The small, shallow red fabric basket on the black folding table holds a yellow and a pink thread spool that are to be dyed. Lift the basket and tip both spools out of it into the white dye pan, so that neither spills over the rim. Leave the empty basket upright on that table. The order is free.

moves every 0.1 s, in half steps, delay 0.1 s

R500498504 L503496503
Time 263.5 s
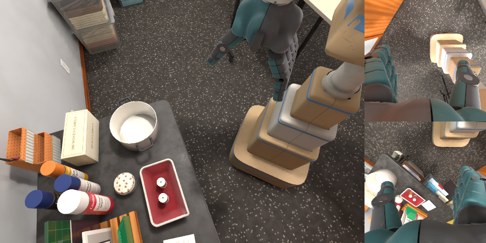C564 R537594335500600501590500456157t500404681i543593684m514593684r486593684l457593684e544475398 L697594267500600499411500545157t500597680i543407683m514407683r486407683l457407683e776543284

hold
R497496503499500498500
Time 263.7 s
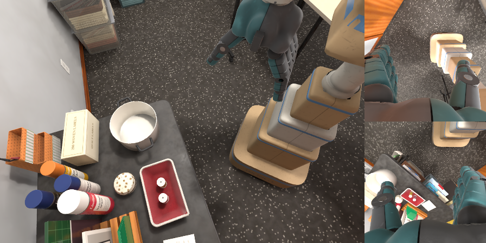C564 R537594335500600501590500456157t500404681i543593684m514593684r486593684l457593684e544475398 L697594267500600499411500545157t500597680i543407683m514407683r486407683l457407683e776543284

R496496501497500497500
R494496500495500493500
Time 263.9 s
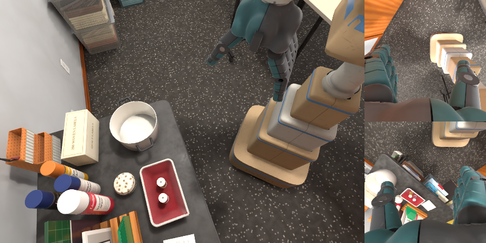C564 R537594335501600500590499456157t500404681i543593684m514593684r486593684l457593684e543475398 L697594266500600499411500545157t500597680i543407683m514407683r486407683l457407683e776543284

R491496499493500492500
R490496497492502490500
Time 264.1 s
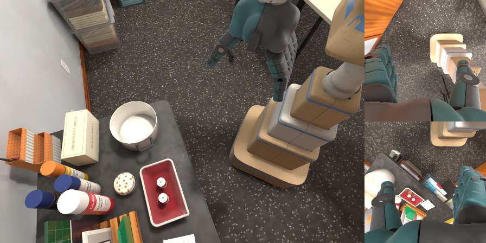C564 R537594334504600498590496456157t500404681i543593684m514593684r486593684l457593684e541477401 L697594267500600499411500545157t500597680i543407683m514407683r486407683l457407683e776542284

R488498496491502488500
R486500497490500485500
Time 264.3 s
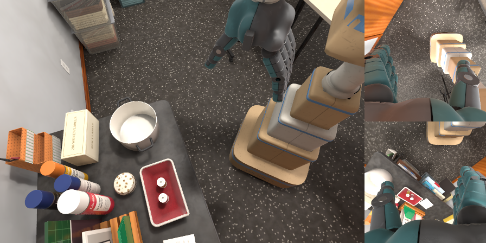C564 R536593333508600495589491455157t500404681i543593684m514593684r486593684l457593684e537482405 L697593267500600499411500545157t500597680i543407683m514407683r486407683l457407683e776542285

R485500495489500483500
R486502497489500483500
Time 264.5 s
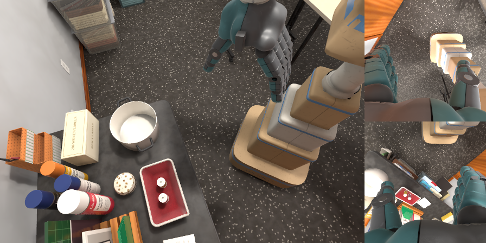C564 R534594332514599491588483456157t500404681i543593684m514593684r486593684l457593684e532488410 L697594267500600499411500545157t500597680i543407683m514407683r486407683l457407683e776542285

R487506499489500483500
R489508500488502481500
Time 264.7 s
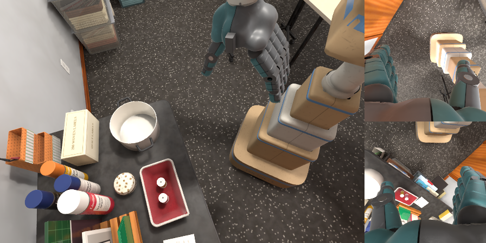C564 R533594331521597487587475457157t500404681i543593684m514593684r486593684l457593684e527495414 L696593267500600499411500545157t500597680i543407683m514407683r486407683l457407683e776542285

R492510501488502481500
R493514503488500481500e467592538
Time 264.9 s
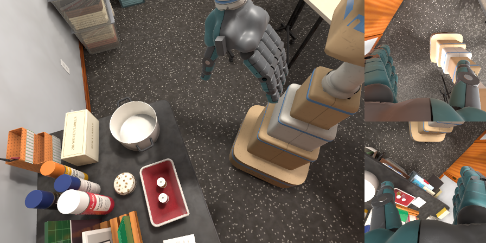C564 R531596330529594483584467458157t500404681i543593684m514593684r486593684l457593684e523503418 L696593267500600499411500545157t500597680i543407683m514407683r486407683l457407683e776542285

R495516504489500483500e473594532
R499516503489500483500e480586525
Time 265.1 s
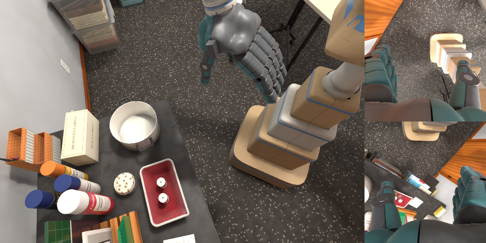C564 R531598329536591478582458460157t500404681i543593684m514593684r486593684l457593684e520513422 L696594267500600499411500545157t500597680i543407683m514407683r486407683l457407683e776542285

R501516504490500485500
R504516505492500486500
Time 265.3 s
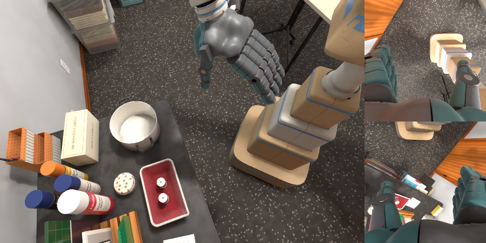C564 R530600328542587475579451462157t500404681i543593684m514593684r486593684l457593684e518522424 L696593267500600499411500545157t500597680i543407683m514407683r486407683l457407683e776542285

R506514504493500488500
R505510502494498489500
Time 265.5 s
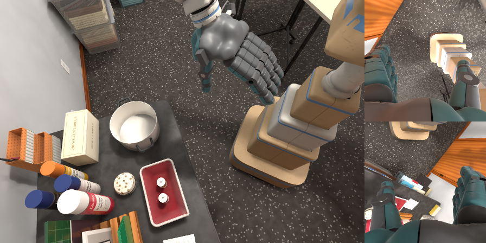C564 R531602328547584472576446463157t500404681i543593684m514593684r486593684l457593684e517529426 L696593267500600499411500545157t500597680i543407683m514407683r486407683l457407683e776543284

R506506504497498493500
R506504504498500494500
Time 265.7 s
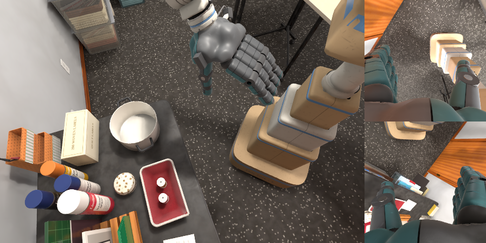C564 R531603328550582471574443465157t500404681i543593684m514593684r486593684l457593684e516535427 L696593267500600499411500545157t500597680i543407683m514407683r486407683l457407683e776543284

L505498502
hold
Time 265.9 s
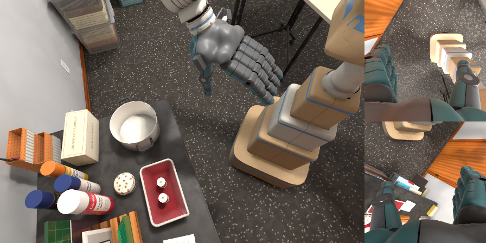C564 R531604328551581471573441466157t500404681i543593684m514593684r486593684l457593684e516538428 L696593267500600499411500545157t500597680i543407683m514407683r486407683l457407683e776543284

hold
hold
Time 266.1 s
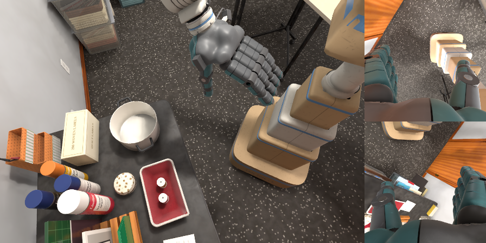C564 R531604328551581471573441465157t500404681i543593684m514593684r486593684l457593684e516538428 L696594267500600499411500545157t500597680i543407683m514407683r486407683l457407683e776543284

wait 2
R505494507
R505492509
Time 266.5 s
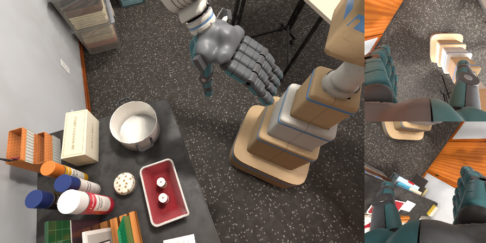C564 R531604328551581471573441465157t500404681i543593684m514593684r486593684l457593684e516538428 L696594267500600499411500545157t500597680i543407683m514407683r486407683l457407683e776543284

hold
hold
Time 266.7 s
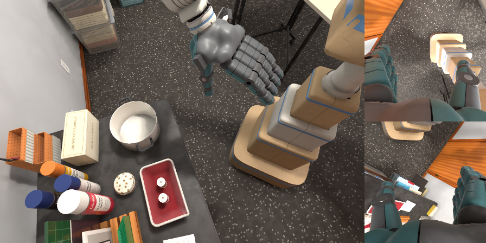C564 R531604328551581471573441465157t500404681i543593684m514593684r486593684l457593684e516536428 L696593267500600499411500545157t500597680i543407683m514407683r486407683l457407683e776543284

hold
R495504498496496506500t500501500i500499500m500499500r500499500l500499500
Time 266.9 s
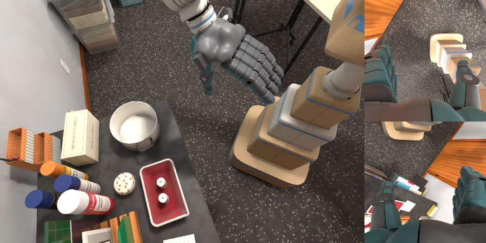C564 R532604328551581471573441465157t500404681i543593684m514593684r486593684l457593684e516535428 L696594267500600499411500545157t500597680i543407683m514407683r486407683l457407683e776543284

R488512490490494512500t500507500i500493500m500493500r500493500l500493500
R483520483486490518500t500511500i500488500m500488500r500488500l500488500
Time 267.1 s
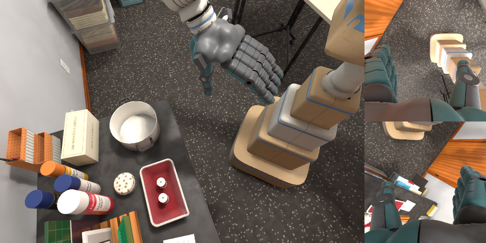C564 R531604328550581470574442467157t500404681i543593684m514593684r486593684l457593684e516537428 L696593267500600499411500545157t500597680i543407683m514407683r486407683l457407683e776543284

R479524478483488523500t500511500i500489500m500489500r500489500l500489500
R474528471482488526500t500510499i500489500m500489500r500489500l500489500
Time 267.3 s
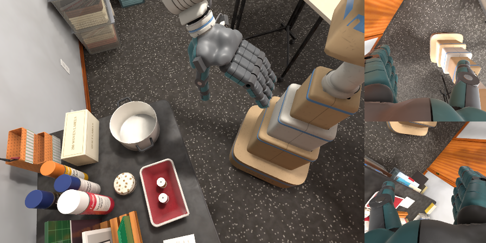C564 R529607326546583468579445473151t500409681i543586684m514586684r486586684l457586684e516542428 L696593267500600499411500545157t500597680i543407683m514407683r486407683l457407683e776543284

R469530469484486530500t500509499i500489500m500489500r500489500l500489500
R468530465484486532500t500510499i500489499m500489499r500489499l500489499
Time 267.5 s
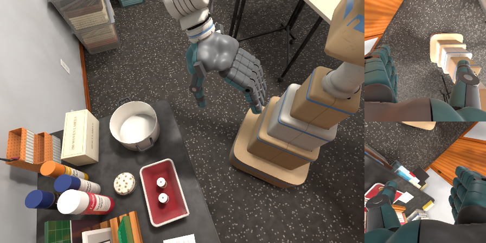C564 R525610322540584464585451480138t500416681i543580684m514580684r486580684l457580684e515549427 L696593267500600499411500545157t500597680i543407683m514407683r486407683l457407683e776543284

R467530463485486534500t500510499i500490499m500490499r500490499l500490499
R464530460486486535500t500511500i500489500m500489500r500489500l500489500
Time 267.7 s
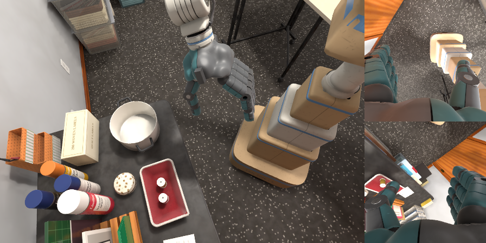C564 R521614318532586461591461488126t500421681i543573684m514573684r486573684l457573684e515558425 L696593267500600499411500545157t500597680i543407683m514407683r486407683l457407683e776543284

R461530459488486535500t500511500i500488500m500488500r500488500l500488500
R459532456492488535500t500511500i500488500m500488500r500488500l500488500
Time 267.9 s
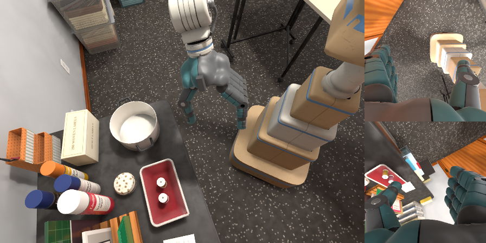C564 R517618313523588458596472495114t500427681i543567683m514567683r486567683l457567683e516566423 L696593267500600499411500545157t500597680i543407683m514407683r486407683l457407683e776543284

R457538454496488536500t500511500i500488500m500488500r500488500l500488500
R456542452500486534500t500511500i500488500m500488500r500488500l500488500
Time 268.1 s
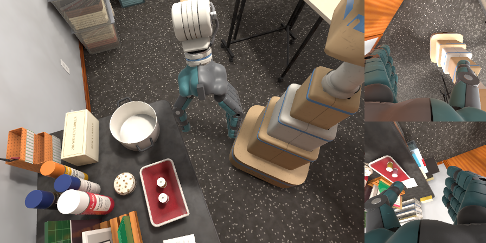C564 R512622308515589456599484501101t500432681i543559684m514559684r486559684l457559684e518576418 L696593267500600499411500545157t500597680i543407683m514407683r486407683l457407683e776543284

R457546454502486533500t500511500i500488500m500488500r500488500l500488500
R460550457503486531500t500511500i500488500m500488500r500488500l500488500
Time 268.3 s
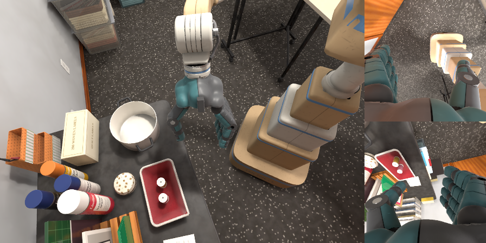C564 R507627303506590456600497507089t500438681i543552684m514552684r486552684l457552684e520586411 L696593267500600499411501545157t500597680i543407683m514407683r486407683l457407683e776543284

R464554462506488528500t500511500i500488500m500488500r500488500l500488500
R465558464509488524500t500512500i500488500m500488500r500488500l500488500
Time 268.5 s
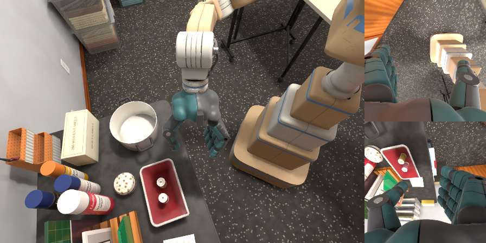C564 R502632298499590457599508513076t500443681i543545684m514545684r486545684l457545684e524595403 L696594267500600499411500545157t500597680i543407683m514407683r486407683l457407683e776543284

R468562465510488522500t500512500i500488500m500488500r500488500l500488500
R470564466510488520500t500512500i500495500m500495500r500495500l500495500
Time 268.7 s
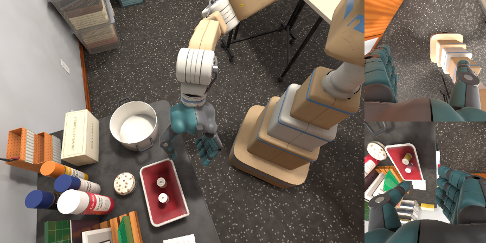C564 R498639293493591460597516518064t500449681i543538684m514538684r486538684l457538684e528602396 L696594267500600499411501545157t500597680i543407683m514407683r486407683l457407683e776543284

R472566470509488518500t500512500i500496500m500496500r500496500l500496500
R474562478510488515500t500504500i500499500m500499500r500499500l500499500
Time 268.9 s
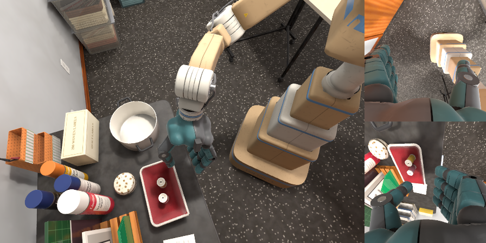C564 R495646289488592463595521524052t500455681i543532684m514532684r486532684l457532684e532606389 L696594267500600499411501545157t500597680i543407683m514407683r486407683l457407683e776543284

R480552480509490514500t500507498i500495499m500495499r500495499l500495499
R484538487506494511500t500503500i500499500m500499500r500499500l500499500
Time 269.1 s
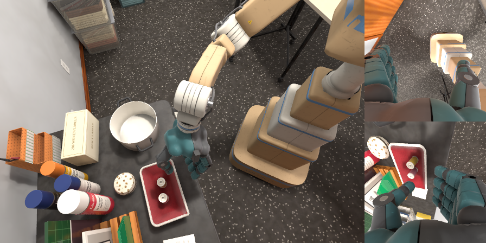C564 R492653286485593466592525529046t500460681i543532684m514532684r486532684l457532684e535609383 L696594267500600499411500545157t500597680i543407683m514407683r486407683l457407683e776542284

R490526491503496507500t500506500
R495512498t500502500i500500501m500500501r500500501l500500501
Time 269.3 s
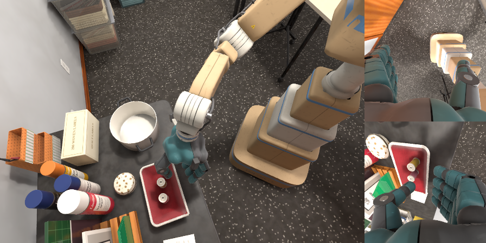C564 R490658284483593468590528533042t500462680i543530683m514530683r486530683l457530683e538611379 L696594267500600499411500545157t500597680i543407683m514407683r486407683l457407683e776542285

R499502503501500502500t500511497i500496499m500496499r500496499l500496499
R500496504t500502500i500501500m500501500r500501500l500501500
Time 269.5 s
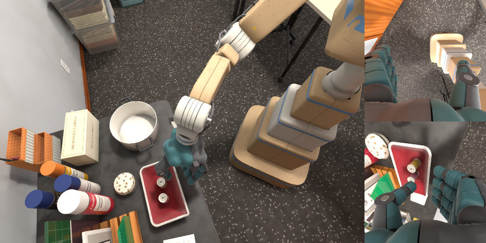C564 R489660283482593468590529534040t500464680i543530684m514530684r486530684l457530684e538611378 L696594267500600499411500545157t500597680i543407683m514407683r486407683l457407683e776542285

Ri500501500m500501500r500501500l500501500
hold
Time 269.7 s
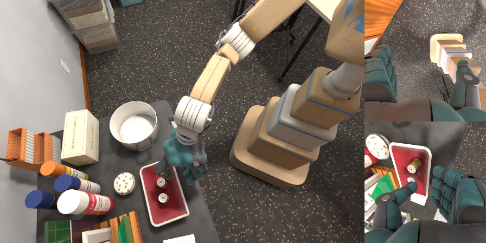C564 R489660283481593469590529534035t500468679i543528683m514528683r486528683l457528683e539611378 L696594267500600499411500545157t500597680i543407683m514407683r486407683l457407683e776542285

hold
R498498501
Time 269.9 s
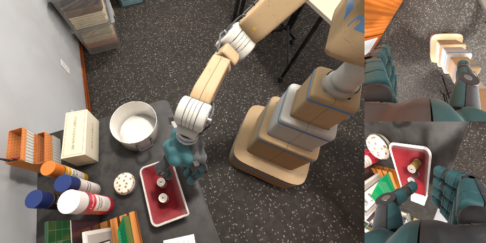C564 R489660283481593469590529534038t500467680i543530684m514530684r486530684l457530684e539611378 L696594267500600499411500545157t500597680i543407683m514407683r486407683l457407683e776542285

R497498499
hold
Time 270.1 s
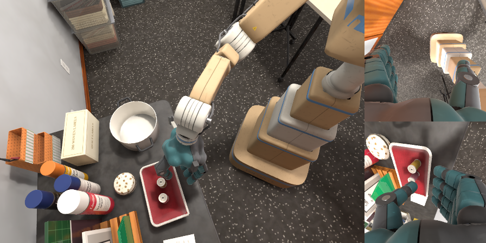C564 R489660283481593469590529533038t500466680i543530684m514530684r486530684l457530684e539611378 L696594267500600499411500545157t500597680i543407683m514407683r486407683l457407683e776542285

hold
hold
R503522501t500505500i500495500m500495500r500495500l500495500
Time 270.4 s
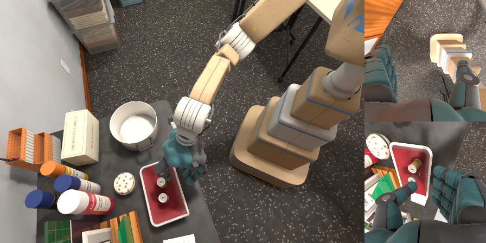C564 R489660283481593469590529533038t500466680i543530684m514530684r486530684l457530684e538611377 L696594267500600499411500545157t500597680i543407683m514407683r486407683l457407683e776542284

R503550497
R496566495t500505500i500495500m500495500r500495500l500495500
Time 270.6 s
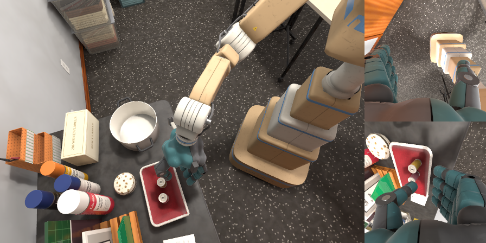C564 R489662283481593469590529534037t500467680i543529684m514529684r486529684l457529684e539612377 L696594267500600499411500545157t500597680i543407683m514407683r486407683l457407683e776542285

R488562496t500505500i500495500m500495500r500495500l500495500
R486550497t500505500i500495500m500495500r500495500l500495500
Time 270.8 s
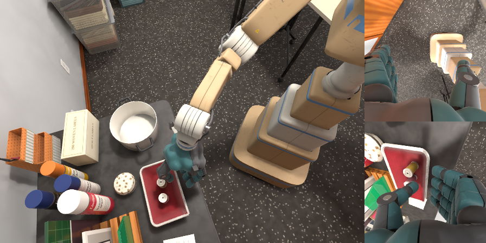C564 R489670282482593469590529534030t500470680i543526684m514526684r486526684l457526684e541613375 L696594267500600499411500545157t500597680i543407683m514407683r486407683l457407683e776542285

R487536499499498503500t500505500i500495500m500495500r500495500l500495500
R490520502t500505500i500495500m500495500r500495500l500495500
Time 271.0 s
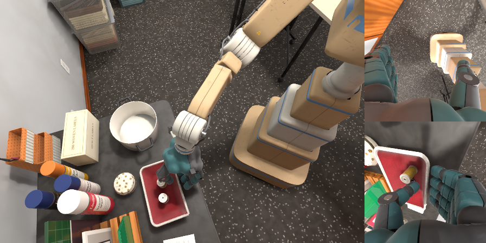C564 R487676281482593469590529534025t500472680i543523684m514523684r486523684l457523684e542613373 L696594266500600499411500545157t500597680i543407683m514407683r486407683l457407683e776542285

R494512502t500505500i500495500m500495500r500495500l500495500
Rt500505500i500495500m500495500r500495500l500495500
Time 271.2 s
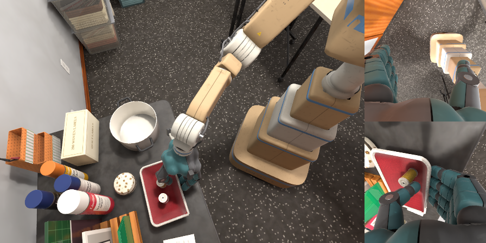C564 R486679281481593468589530534019t500475680i543520684m514520684r486520684l457520684e542613373 L696594267500600499411500545157t500597680i543407683m514407683r486407683l457407683e776542285

Rt500505500i500495500m500495500r500495500l500495500
Rt500505500i500495500m500495500r500495500l500495500
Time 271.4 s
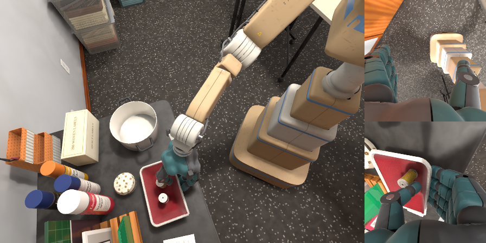C564 R485680281481593468589530534014t500477680i543517684m514517684r486517684l457517684e543613372 L696594267500600499411500545157t500597680i543407683m514407683r486407683l457407683e776542285

Rt500505500i500495500m500495500r500495500l500495500
Rt500505500i500495500m500495500r500495500l500495500
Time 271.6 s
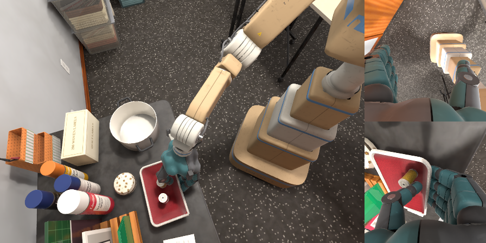C564 R485680281481593468589530534009t500480680i543514684m514514684r486514684l457514684e543613372 L696594267500600499411500545157t500597680i543407683m514407683r486407683l457407683e776542285

Rt500505500i500495500m500495500r500495500l500495500
Rt500505500i500496500m500496500r500496500l500496500
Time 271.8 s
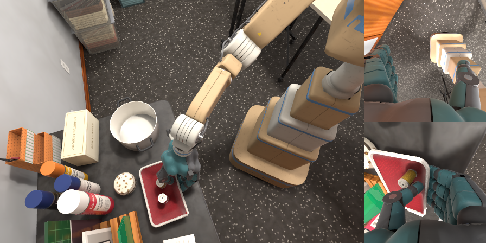C564 R485680281481593468589530534003t500482680i543511684m514511684r486511684l457511684e543613372 L696594267500600499411500545157t500597680i543407683m514407683r486407683l457407683e776542285

Rt500504498i500498499m500498499r500498499l500498499
Rt500515493i500494497m500494497r500494497l500494497
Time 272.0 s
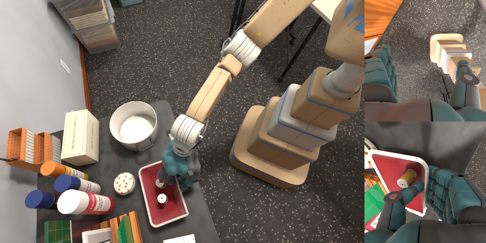C564 R485680281481593468589530534001t500483681i543510684m514510684r486510684l457510684e543613372 L696594267500600499411500545157t500597680i543407683m514407683r486407683l457407683e776542285

Rt500524487i500490495m500490495r500490495l500490495
R501494502t500526486i500489495m500489495r500489495l500489495
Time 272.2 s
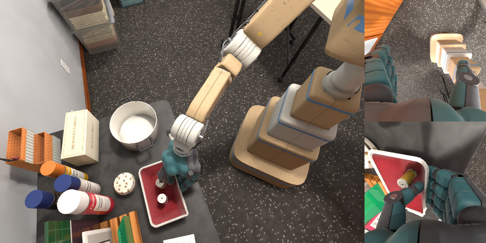C564 R485680281481593468589530534000t500484680i543509684m514509684r486509684l457509684e543613372 L696594267500600499411500545157t500597680i543407683m514407683r486407683l457407683e776542285

R501480502t500526486i500488495m500488495r500488495l500488495
R501460502
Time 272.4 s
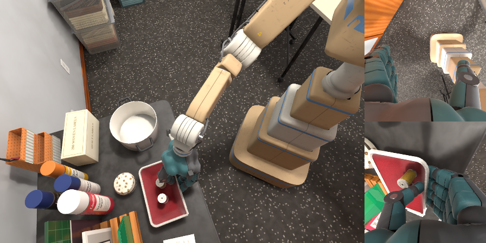C564 R485680281481593468589530534000t500485679i543509683m514509683r486509683l457509683e543613372 L696594267500600499411500545157t500597680i543407683m514407683r486407683l457407683e776542285

R498434505500502500500
R494414511499502498500
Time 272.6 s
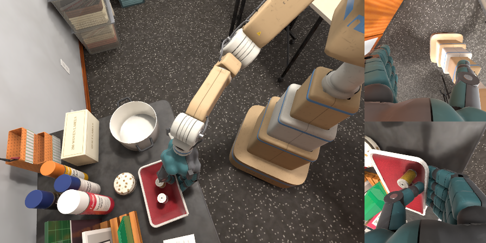C564 R486676281481593468589530534000t500486679i543509683m514509683r486509683l457509683e542613373 L696594267500600499411500545157t500597680i543407683m514407683r486407683l457407683e776542285

R489402521494504496500
R483400534489508494500
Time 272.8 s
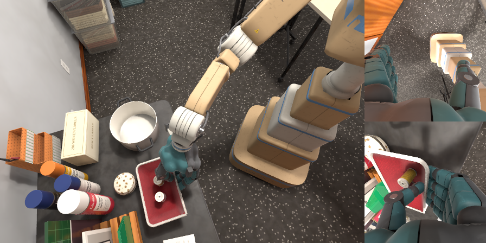C564 R485667282481593468590530533000t500486679i543509684m514509684r486509684l457509684e539611375 L696594267500600499411500545157t500597680i543407683m514407683r486407683l457407683e776542285

R475406548488512490500
R469412559484514487500
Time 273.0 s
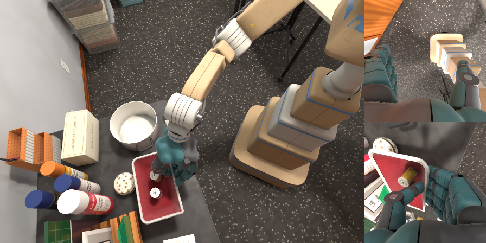C564 R483657285482592465591529530000t500486679i543509684m514509684r486509684l457509684e534608381 L696594267500600499411500545157t500597680i543407683m514407683r486407683l457407683e776542285

R463426572482516486500
R458442580479518484500t500524488i500487494m500487494r500487494l500487494
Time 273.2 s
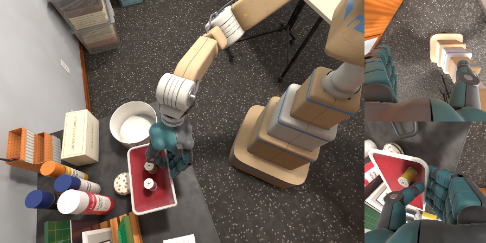C564 R480647291484591461594526523000t500486679i543509684m514509684r486509684l457509684e528602390 L696594267500600499411500545157t500597680i543407683m514407683r486407683l457407683e776542285

R459462582480518486500
R462476574481516488500
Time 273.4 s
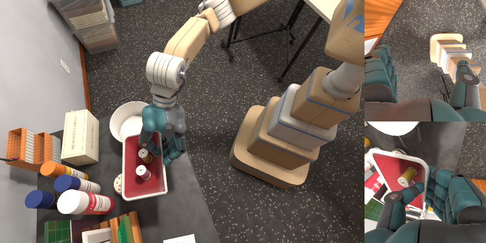C564 R476641299486589456596522515000t500486679i543509684m514509684r486509684l457509684e523594402 L696594267500600499411500545157t500597680i543407683m514407683r486407683l457407683e776542285

R471488558485514489500
R479492540491510493500
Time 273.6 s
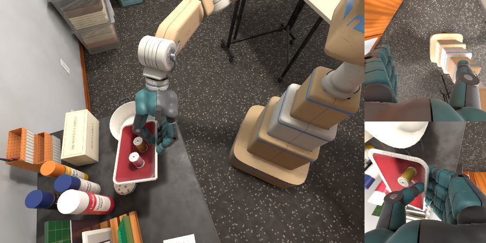C564 R472639307488586451598518508000t500486679i543509684m514509684r486509684l457509684e521587412 L696593267500600499411500545157t500597680i543407683m514407683r486407683l457407683e776542285

R493494520495504498500
hold
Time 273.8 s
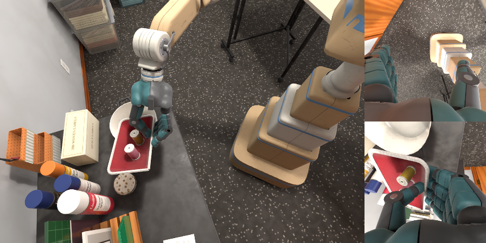C564 R469639311489585448599515503000t500486679i543509684m514509684r486509684l457509684e520583417 L696593267500600499411500545157t500597680i543407683m514407683r486407683l457407683e776543284

hold
R503494501
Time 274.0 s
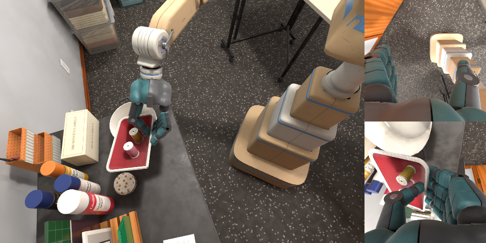C564 R469639312489584447599515502000t500486679i543509684m514509684r486509684l457509684e520582418 L696594267500600499411500545157t500597680i543407683m514407683r486407683l457407683e776543284

hold
hold
hold
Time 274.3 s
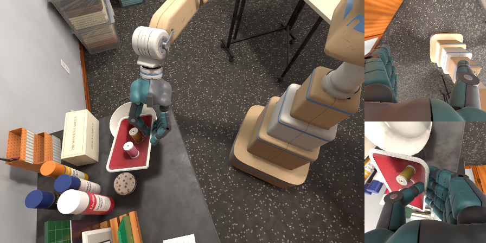C564 R469639312489584447599515502000t500486679i543509684m514509684r486509684l457509684e520582418 L696593267500600499411500545157t500597680i543407683m514407683r486407683l457407683e776543284

R504494500
Rt500523489
hold
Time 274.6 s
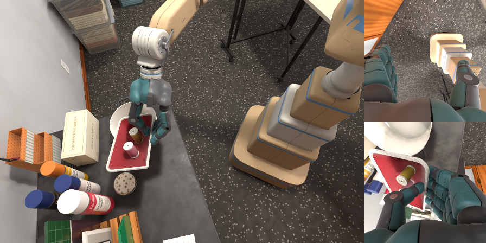C564 R469639312489584447599515502000t500486679i543509684m514509684r486509684l457509684e520582418 L696593267500600499411501545157t500597680i543407683m514407683r486407683l457407683e776543284

hold
R501492502490504497500
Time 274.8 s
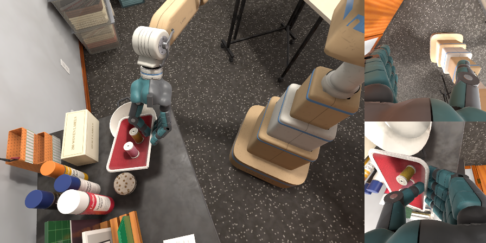C564 R469639312489584447599515502000t500486679i543509684m514509684r486509684l457509684e520582418 L696593267500600499411500545157t500597680i543407683m514407683r486407683l457407683e776543284

R494490502480508493500
R489488506474510488500
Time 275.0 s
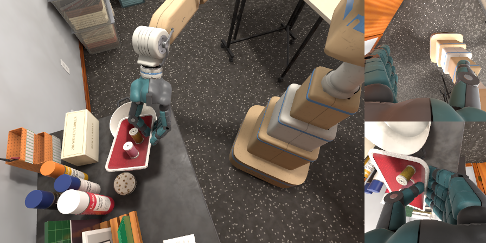C564 R469638312489582444599513500000t500486679i543509684m514509684r486509684l457509684e520582419 L696594267500600499411500545157t500597680i543407683m514407683r486407683l457407683e776543284

R488486507470512488500
R488486507468512489500
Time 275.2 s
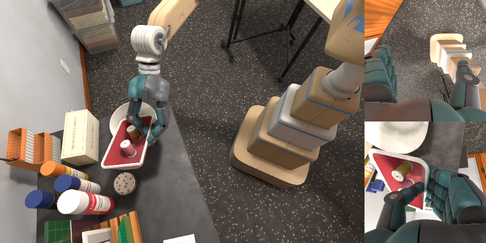C564 R467637312491576436600508495000t500486679i543509684m514509684r486509684l457509684e521580422 L696593267500600499411500545157t500597680i543407683m514407683r486407683l457407683e776543284

R486488509468512489500
R487490511469512491500
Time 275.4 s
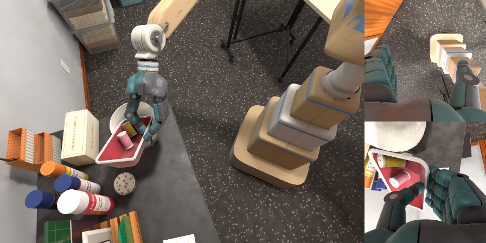C564 R466636312491568428599502490000t500486679i543509684m514509684r486509684l457509684e522579425 L696593267500600499411500545157t500597680i543407683m514407683r486407683l457407683e776543284

R488492513469512491500
R489494515469512491500
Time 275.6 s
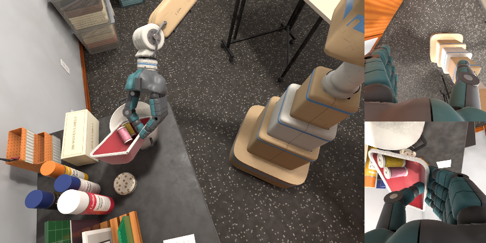C564 R464635313490560420599496485000t500486679i543509684m514509684r486509684l457509684e523579428 L696593267500600499411500545157t500597680i543407683m514407683r486407683l457407683e776543284

R487496518467512491500
R488494519467512491500
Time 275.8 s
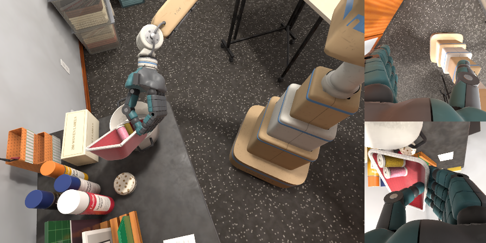C564 R462635315489550414598490482000t500486679i543509684m514509684r486509684l457509684e524580430 L696593267500600499411500545157t500597680i543407683m514407683r486407683l457407683e776543284

R488494519467512493500
R490490519467512493500
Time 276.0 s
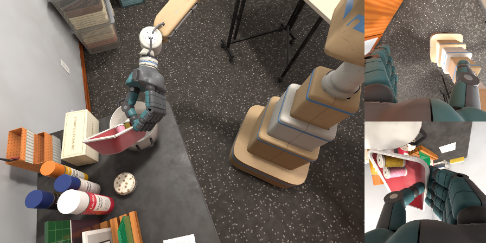C564 R461634317487540409596484479000t500486679i543509684m514509684r486509684l457509684e527582432 L696593267500600499411500545157t500597680i543407683m514407683r486407683l457407683e776543284

R491490521467512493500
R491490523468512495500t500522490
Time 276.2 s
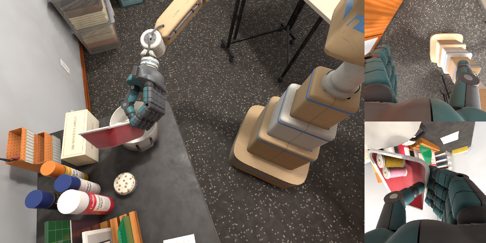C564 R459633319484529406595479477000t500486679i543509684m514509684r486509684l457509684e529585433 L696593267500600499411500545157t500597680i543407683m514407683r486407683l457407683e776543284

R494490524466512496500
R494488524464512496500
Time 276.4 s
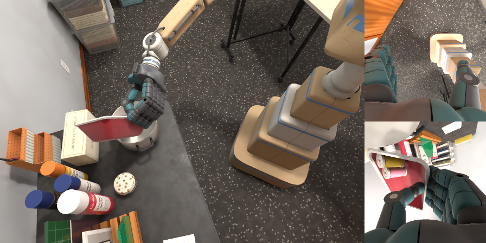C564 R458632321480518404593474475000t500486679i543509684m514509684r486509684l457509684e531588433 L696593267500600499411500545157t500597680i543407683m514407683r486407683l457407683e776543284

R496488523464512496500
R498492522464512496500
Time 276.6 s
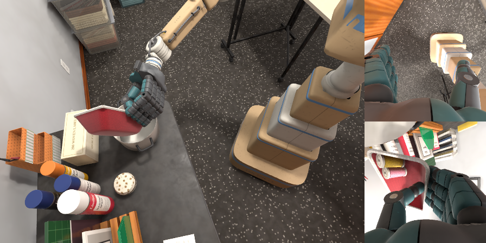C564 R456631324475506403592469475000t500486679i543509684m514509684r486509684l457509684e533592433 L696593267500600499411500545157t500597680i543407683m514407683r486407683l457407683e776543284

R500494523465512498500
R500494523465512498500
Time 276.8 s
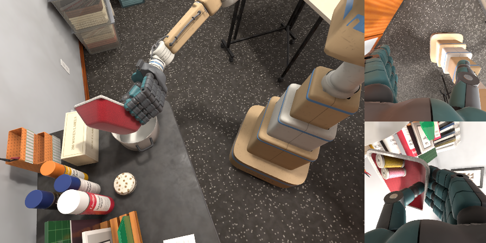C564 R456631326471494404590464475000t500486679i543509684m514509684r486509684l457509684e536596432 L696593267500600499411500545157t500597680i543407683m514407683r486407683l457407683e776543284

R500494523466512500500
R502496523470510501500
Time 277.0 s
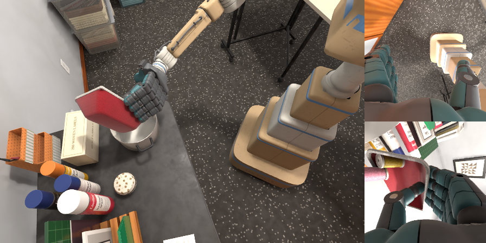C564 R455630329467482407589460476000t500486679i543509684m514509684r486509684l457509684e538600430 L696593267500600499411500545157t500597680i543407683m514407683r486407683l457407683e776543284

R503498518475508501500
R503496514481506501500
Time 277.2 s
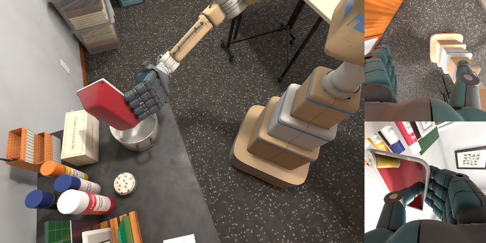C564 R455630332464473411588458477000t500486679i543509684m514509684r486509684l457509684e540604427 L696593267500600499411500545157t500597680i543407683m514407683r486407683l457407683e776543284

R504496509485506501500
R504496505t500521490i500486493m500486493r500486493l500486493
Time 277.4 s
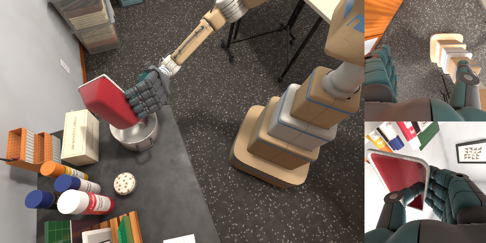C564 R455630333462467414587457478000t500486679i543509684m514509684r486509684l457509684e541607424 L696593267500600499411500545157t500597680i543407683m514407683r486407683l457407683e776543284

R503496501
hold
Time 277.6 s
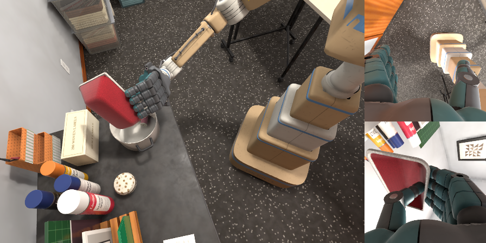C564 R455630334461465415587456478000t500486679i543509683m514509683r486509683l457509683e542608423 L696593267500600499411500545157t500597680i543407683m514407683r486407683l457407683e776543284

hold
hold
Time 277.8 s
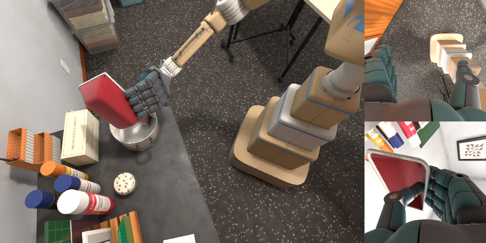C564 R455630333461465415587456478000t500486679i543509683m514509683r486509683l457509683e542608423 L696593267500600499411500545157t500597680i543407683m514407683r486407683l457407683e776543284

hold
hold
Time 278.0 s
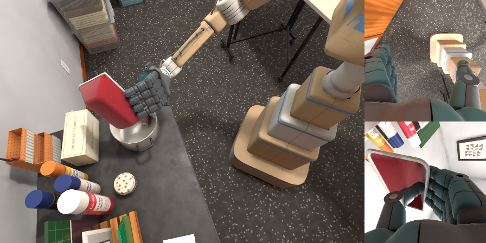C564 R455630333461465415587456478000t500486679i543509683m514509683r486509683l457509683e542608423 L696593267500600499411500545157t500597680i543407683m514407683r486407683l457407683e776543284

R508496493510496503500
R514496482520492507500
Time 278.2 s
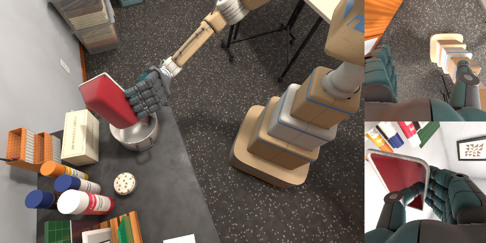C564 R455630333461466414587457478000t500486679i543509683m514509683r486509683l457509683e542608423 L696593267500600499411500545157t500597680i543407683m514407683r486407683l457407683e776543284

R521494471530490512500
R524496463538488515500
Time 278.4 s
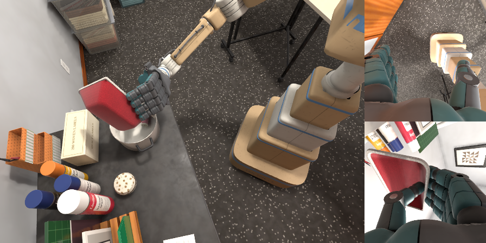C564 R457630330465473410589462477000t500486679i543509683m514509683r486509683l457509683e541606425 L696593267500600499411500545157t500597680i543407683m514407683r486407683l457407683e776543284

R527496460542486516500
R530496454545484517500
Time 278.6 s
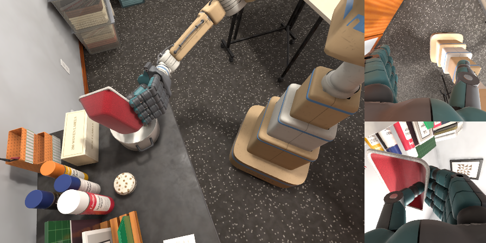C564 R459631326471484406592471476000t500486679i543509683m514509683r486509683l457509683e540603429 L696593267500600499411500545157t500597680i543407683m514407683r486407683l457407683e776543284

R532498454548484518500
R532498454548484518500
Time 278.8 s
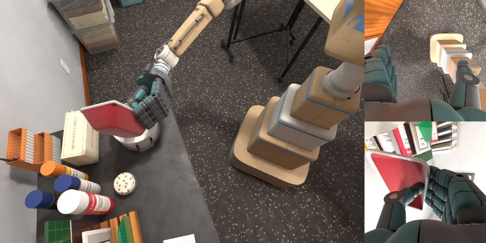C564 R463631320477499403595481477000t500486679i543509683m514509683r486509683l457509683e537598432 L696593267500600499411500545157t500597680i543407683m514407683r486407683l457407683e776543284

R529498457545484517500
R525498458541486517500
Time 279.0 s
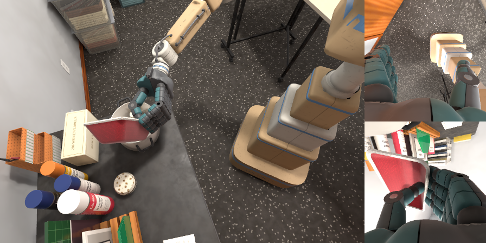C564 R466632315482515403598491480000t500486679i543509683m514509683r486509683l457509683e535593434 L696593267500600499411501545157t500597680i543407683m514407683r486407683l457407683e776543284

R524500461537486514500
R524502463535486512500t500521491
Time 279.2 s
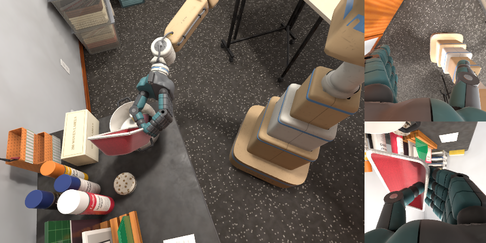C564 R469633311485528405599500484000t500486679i543509683m514509683r486509683l457509683e532590433 L696593267500600499411501545157t500597680i543407683m514407683r486407683l457407683e776543284

R524502463535488514500
R526508462537488514500
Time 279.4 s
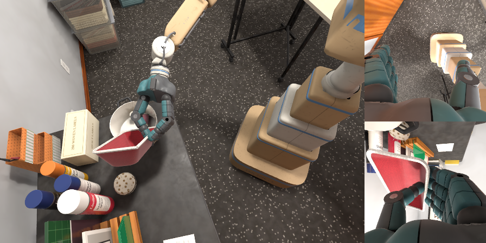C564 R471635306488539409599506490000t500486679i543509683m514509683r486509683l457509683e530588431 L696593267500600499411501545157t500597680i543407683m514407683r486407683l457407683e776543284

R527512460538486515500
R529522457542486516500
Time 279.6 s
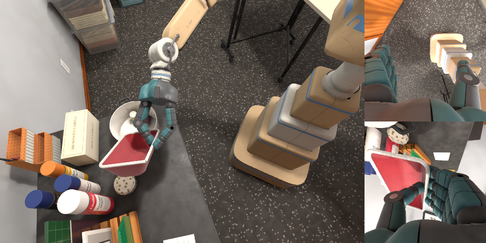C564 R474636302490551415599513496000t500486679i543509683m514509683r486509683l457509683e528588428 L696593267500600499411501545157t500597680i543407683m514407683r486407683l457407683e776543284

R531530452545486517500
R530538450546486519500
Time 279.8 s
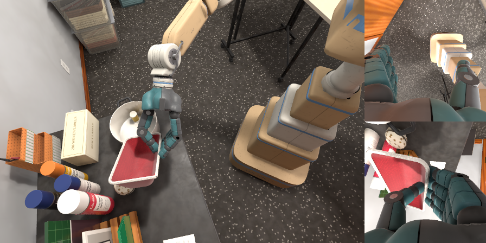C564 R477640297490564424598519503000t500486679i543509683m514509683r486509683l457509683e527591421 L696593267500600499411501545157t500597680i543407683m514407683r486407683l457407683e776543284

R530546450548486518500
R529552453548486518500
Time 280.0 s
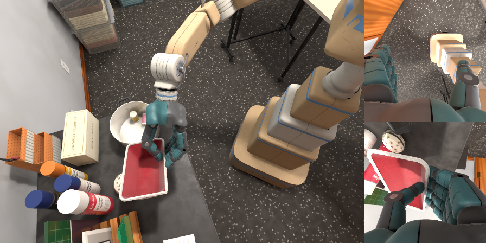C564 R480645292489575435596525513000t500486679i543509683m514509683r486509683l457509683e527597411 L696593267500600499411501545157t500597680i543407683m514407683r486407683l457407683e776543284

R528558455548486518500
R526570462542486516500
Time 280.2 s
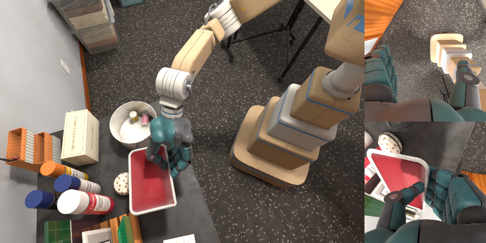C564 R482652287487585449593528522000t500486679i543509683m514509683r486509683l457509683e530603397 L696594267500600499411501545157t500597680i543407683m514407683r486407683l457407683e776543284

R525584469532490511500
R519586482520494507500
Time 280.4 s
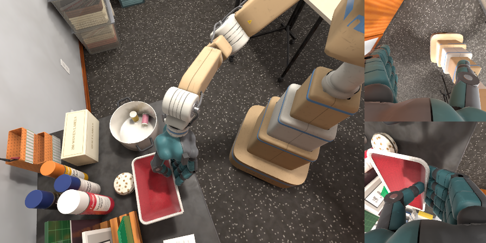C564 R485660283484591461591529531000t500486679i543509683m514509683r486509683l457509683e534608384 L696594266500600499411501545157t500597680i543407683m514407683r486407683l457407683e776542284

R511576494
R503558503
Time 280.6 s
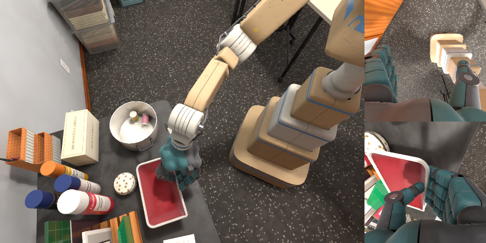C564 R486669281483593467589529534000t500486679i543509683m514509683r486509683l457509683e539611376 L696594266500600499411500545157t500597680i543407683m514407683r486407683l457407683e776542285

R500540506t500520492m500486493r500486493l500486493
R500524504
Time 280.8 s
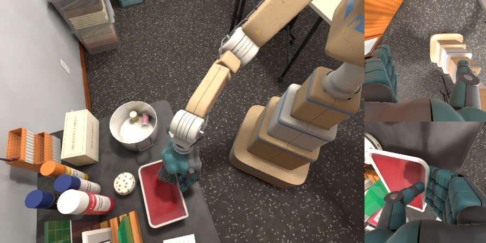C564 R487675281483593467589529534000t500486679i543509683m514509683r486509683l457509683e541613374 L696594267500600499411500545157t500597680i543407683m514407683r486407683l457407683e776542285

hold
hold
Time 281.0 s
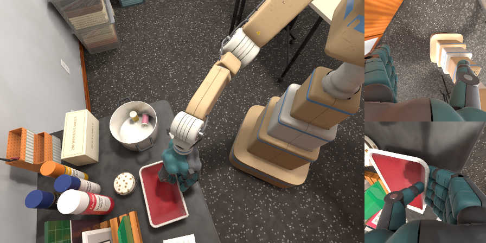C564 R487678281483593466589529534000t500486679i543509683m514509683r486509683l457509683e542613374 L696594267500600499411500545157t500597680i543407683m514407683r486407683l457407683e776542285

hold
hold
hold
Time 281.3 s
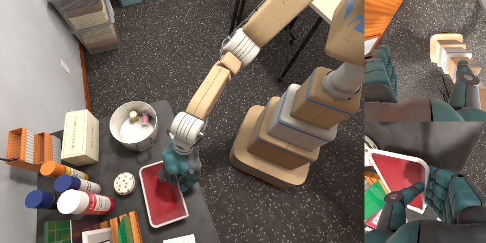C564 R486678281483593466589529534000t500486679i543509683m514509683r486509683l457509683e542613374 L696594267500600499411500545157t500597680i543407683m514407683r486407683l457407683e776542285

hold
R498498505
hold
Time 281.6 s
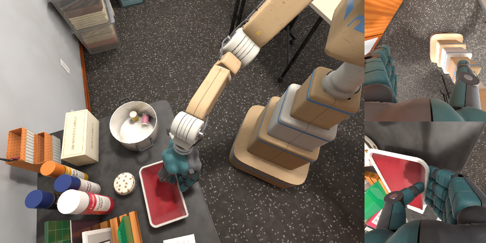C564 R486678281483593466589529534000t500486679i543509683m514509683r486509683l457509683e542613374 L696594267500600499411500545157t500597680i543407683m514407683r486407683l457407683e776542285

hold
R501498502
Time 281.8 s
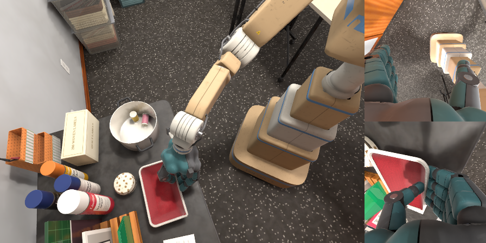C564 R486678281483592466589529534000t500486679i543509683m514509683r486509683l457509683e542613374 L696594267500600499411500545157t500597680i543407683m514407683r486407683l457407683e776542284

hold
Rt500515494i500489495m500489495r500489495l500489495
Rt500505498i500496498m500496498r500496498l500496498
Rt500499500i500501500m500501500r500501500l500501500
Rt500499500i500501500m500501500r500501500l500501500
Rt500498500i500502500m500502500r500502500l500502500
Rt500498500i500502500m500502500r500502500l500502500
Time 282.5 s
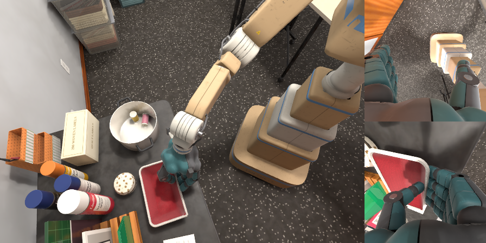C564 R486678281483592466589529534000t500484679i543511684m514511684r486511684l457511684e542613374 L696594267500600499411500545157t500597680i543407683m514407683r486407683l457407683e776542285

Rt500494500i500507499m500507499r500507499l500507499
Rt500485501i500511499m500513500r500513500l500512500
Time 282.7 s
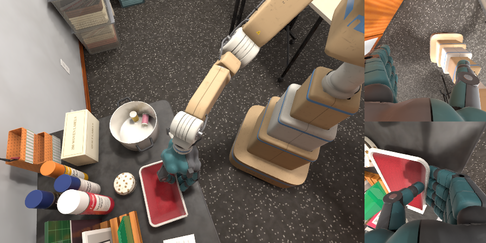C564 R486678281483592466589529534003t500484679i543512684m514512684r486512684l457512684e542613374 L696594267500600499411500545157t500597680i543407683m514407683r486407683l457407683e776542285

Ri500514500m500513500r500513500l500513500
Rt500491501i500510500
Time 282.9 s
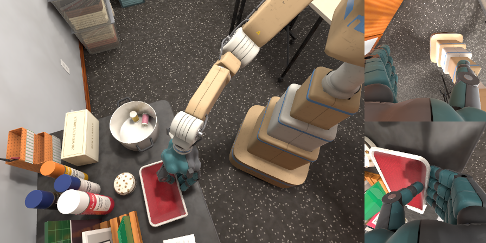C564 R486678281483593466589529534012t500480679i543517683m514517683r486517683l457517683e542613374 L696594267500600499411500545157t500597680i543407683m514407683r486407683l457407683e776542285

Ri500505500
hold
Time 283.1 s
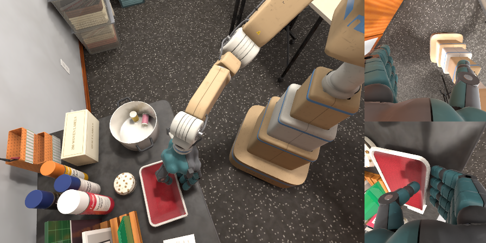C564 R486678281483593466589529534027t500472680i543525684m514525684r486525684l457525684e542613374 L696594267500600499411500545157t500597680i543407683m514407683r486407683l457407683e776542285

R501494502
R506484504
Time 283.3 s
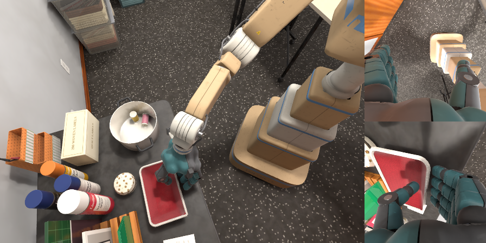C564 R486678281483593466589529534029t500471680i543526684m514526684r486526684l457526684e542613374 L696594267500600499411500545157t500597680i543407683m514407683r486407683l457407683e776542285

R511470506
R515450507
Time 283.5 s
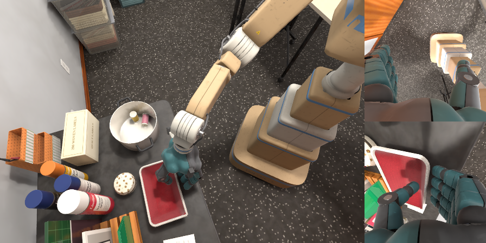C564 R487676281483593466589529534029t500471680i543526684m514526684r486526684l457526684e542613375 L696594267500600499411500545157t500597680i543407683m514407683r486407683l457407683e776542285

R520432507
R519418506
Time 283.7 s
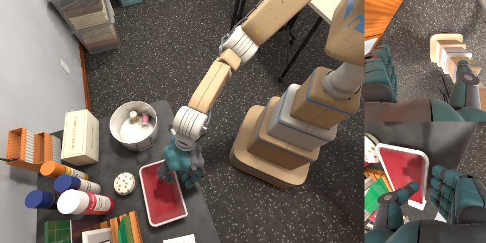C564 R489670282482592466589530534029t500471680i543526684m514526684r486526684l457526684e541614377 L696594267500600499411500545157t500597680i543407683m514407683r486407683l457407683e776542285

R513412506
R510410503
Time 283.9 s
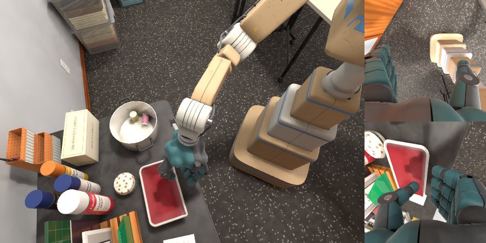C564 R491661283482592466589530534029t500471680i543526684m514526684r486526684l457526684e540613379 L696594267500600499411500545157t500597680i543407683m514407683r486407683l457407683e776542285

R510414503
R510430503
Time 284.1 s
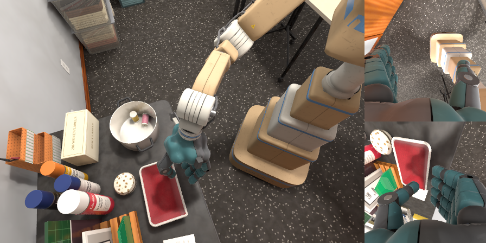C564 R492652283482592466589530534030t500471680i543526684m514526684r486526684l457526684e537610380 L696594267500600499411500545157t500597680i543407683m514407683r486407683l457407683e776542284

R505450502
R503472501
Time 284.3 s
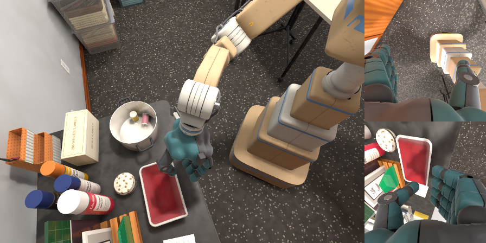C564 R493645283482592466589530534030t500471680i543526684m514526684r486526684l457526684e535608380 L696594267500600499411500545157t500597680i543407683m514407683r486407683l457407683e776543284

hold
hold
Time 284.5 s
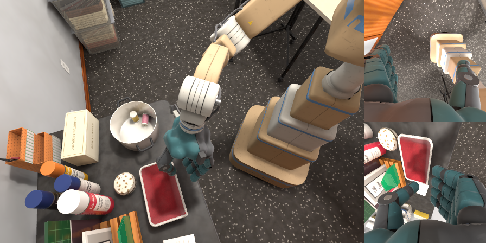C564 R493643283482592466589530534030t500471680i543526684m514526684r486526684l457526684e534607380 L696594267500600499411500545157t500597680i543407683m514407683r486407683l457407683e776542284

hold
hold
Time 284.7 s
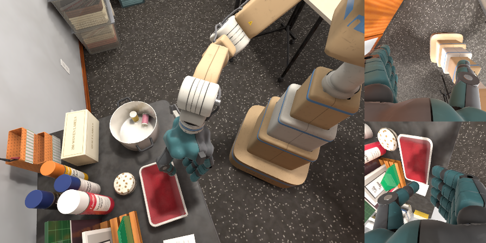C564 R493643283482593466589529534030t500471680i543526684m514526684r486526684l457526684e533607380 L696594267500600499411500545157t500597680i543407683m514407683r486407683l457407683e776542284

hold
R501496502
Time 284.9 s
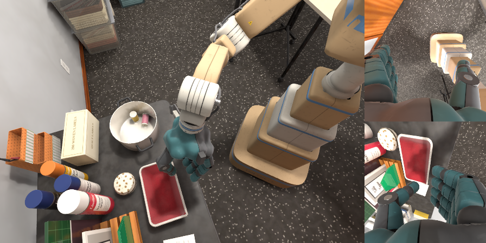C564 R493643283482593466589529534030t500471680i543526684m514526684r486526684l457526684e533607380 L696594267500600499411500545157t500597680i543407683m514407683r486407683l457407683e776542285

R503496501
hold
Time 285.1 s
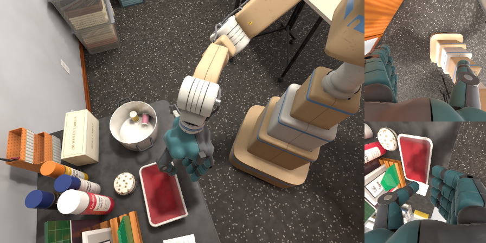C564 R493643283482593466589529534030t500471680i543526684m514526684r486526684l457526684e533607380 L696594267500600499411500545157t500597680i543407683m514407683r486407683l457407683e776542285

hold
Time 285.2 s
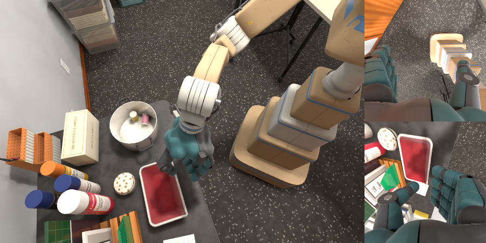C564 R493643283482593466589529534030t500471680i543526684m514526684r486526684l457526684e533607380 L696594267500600499411500545157t500597680i543407683m514407683r486407683l457407683e776542285

hold
hold
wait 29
done
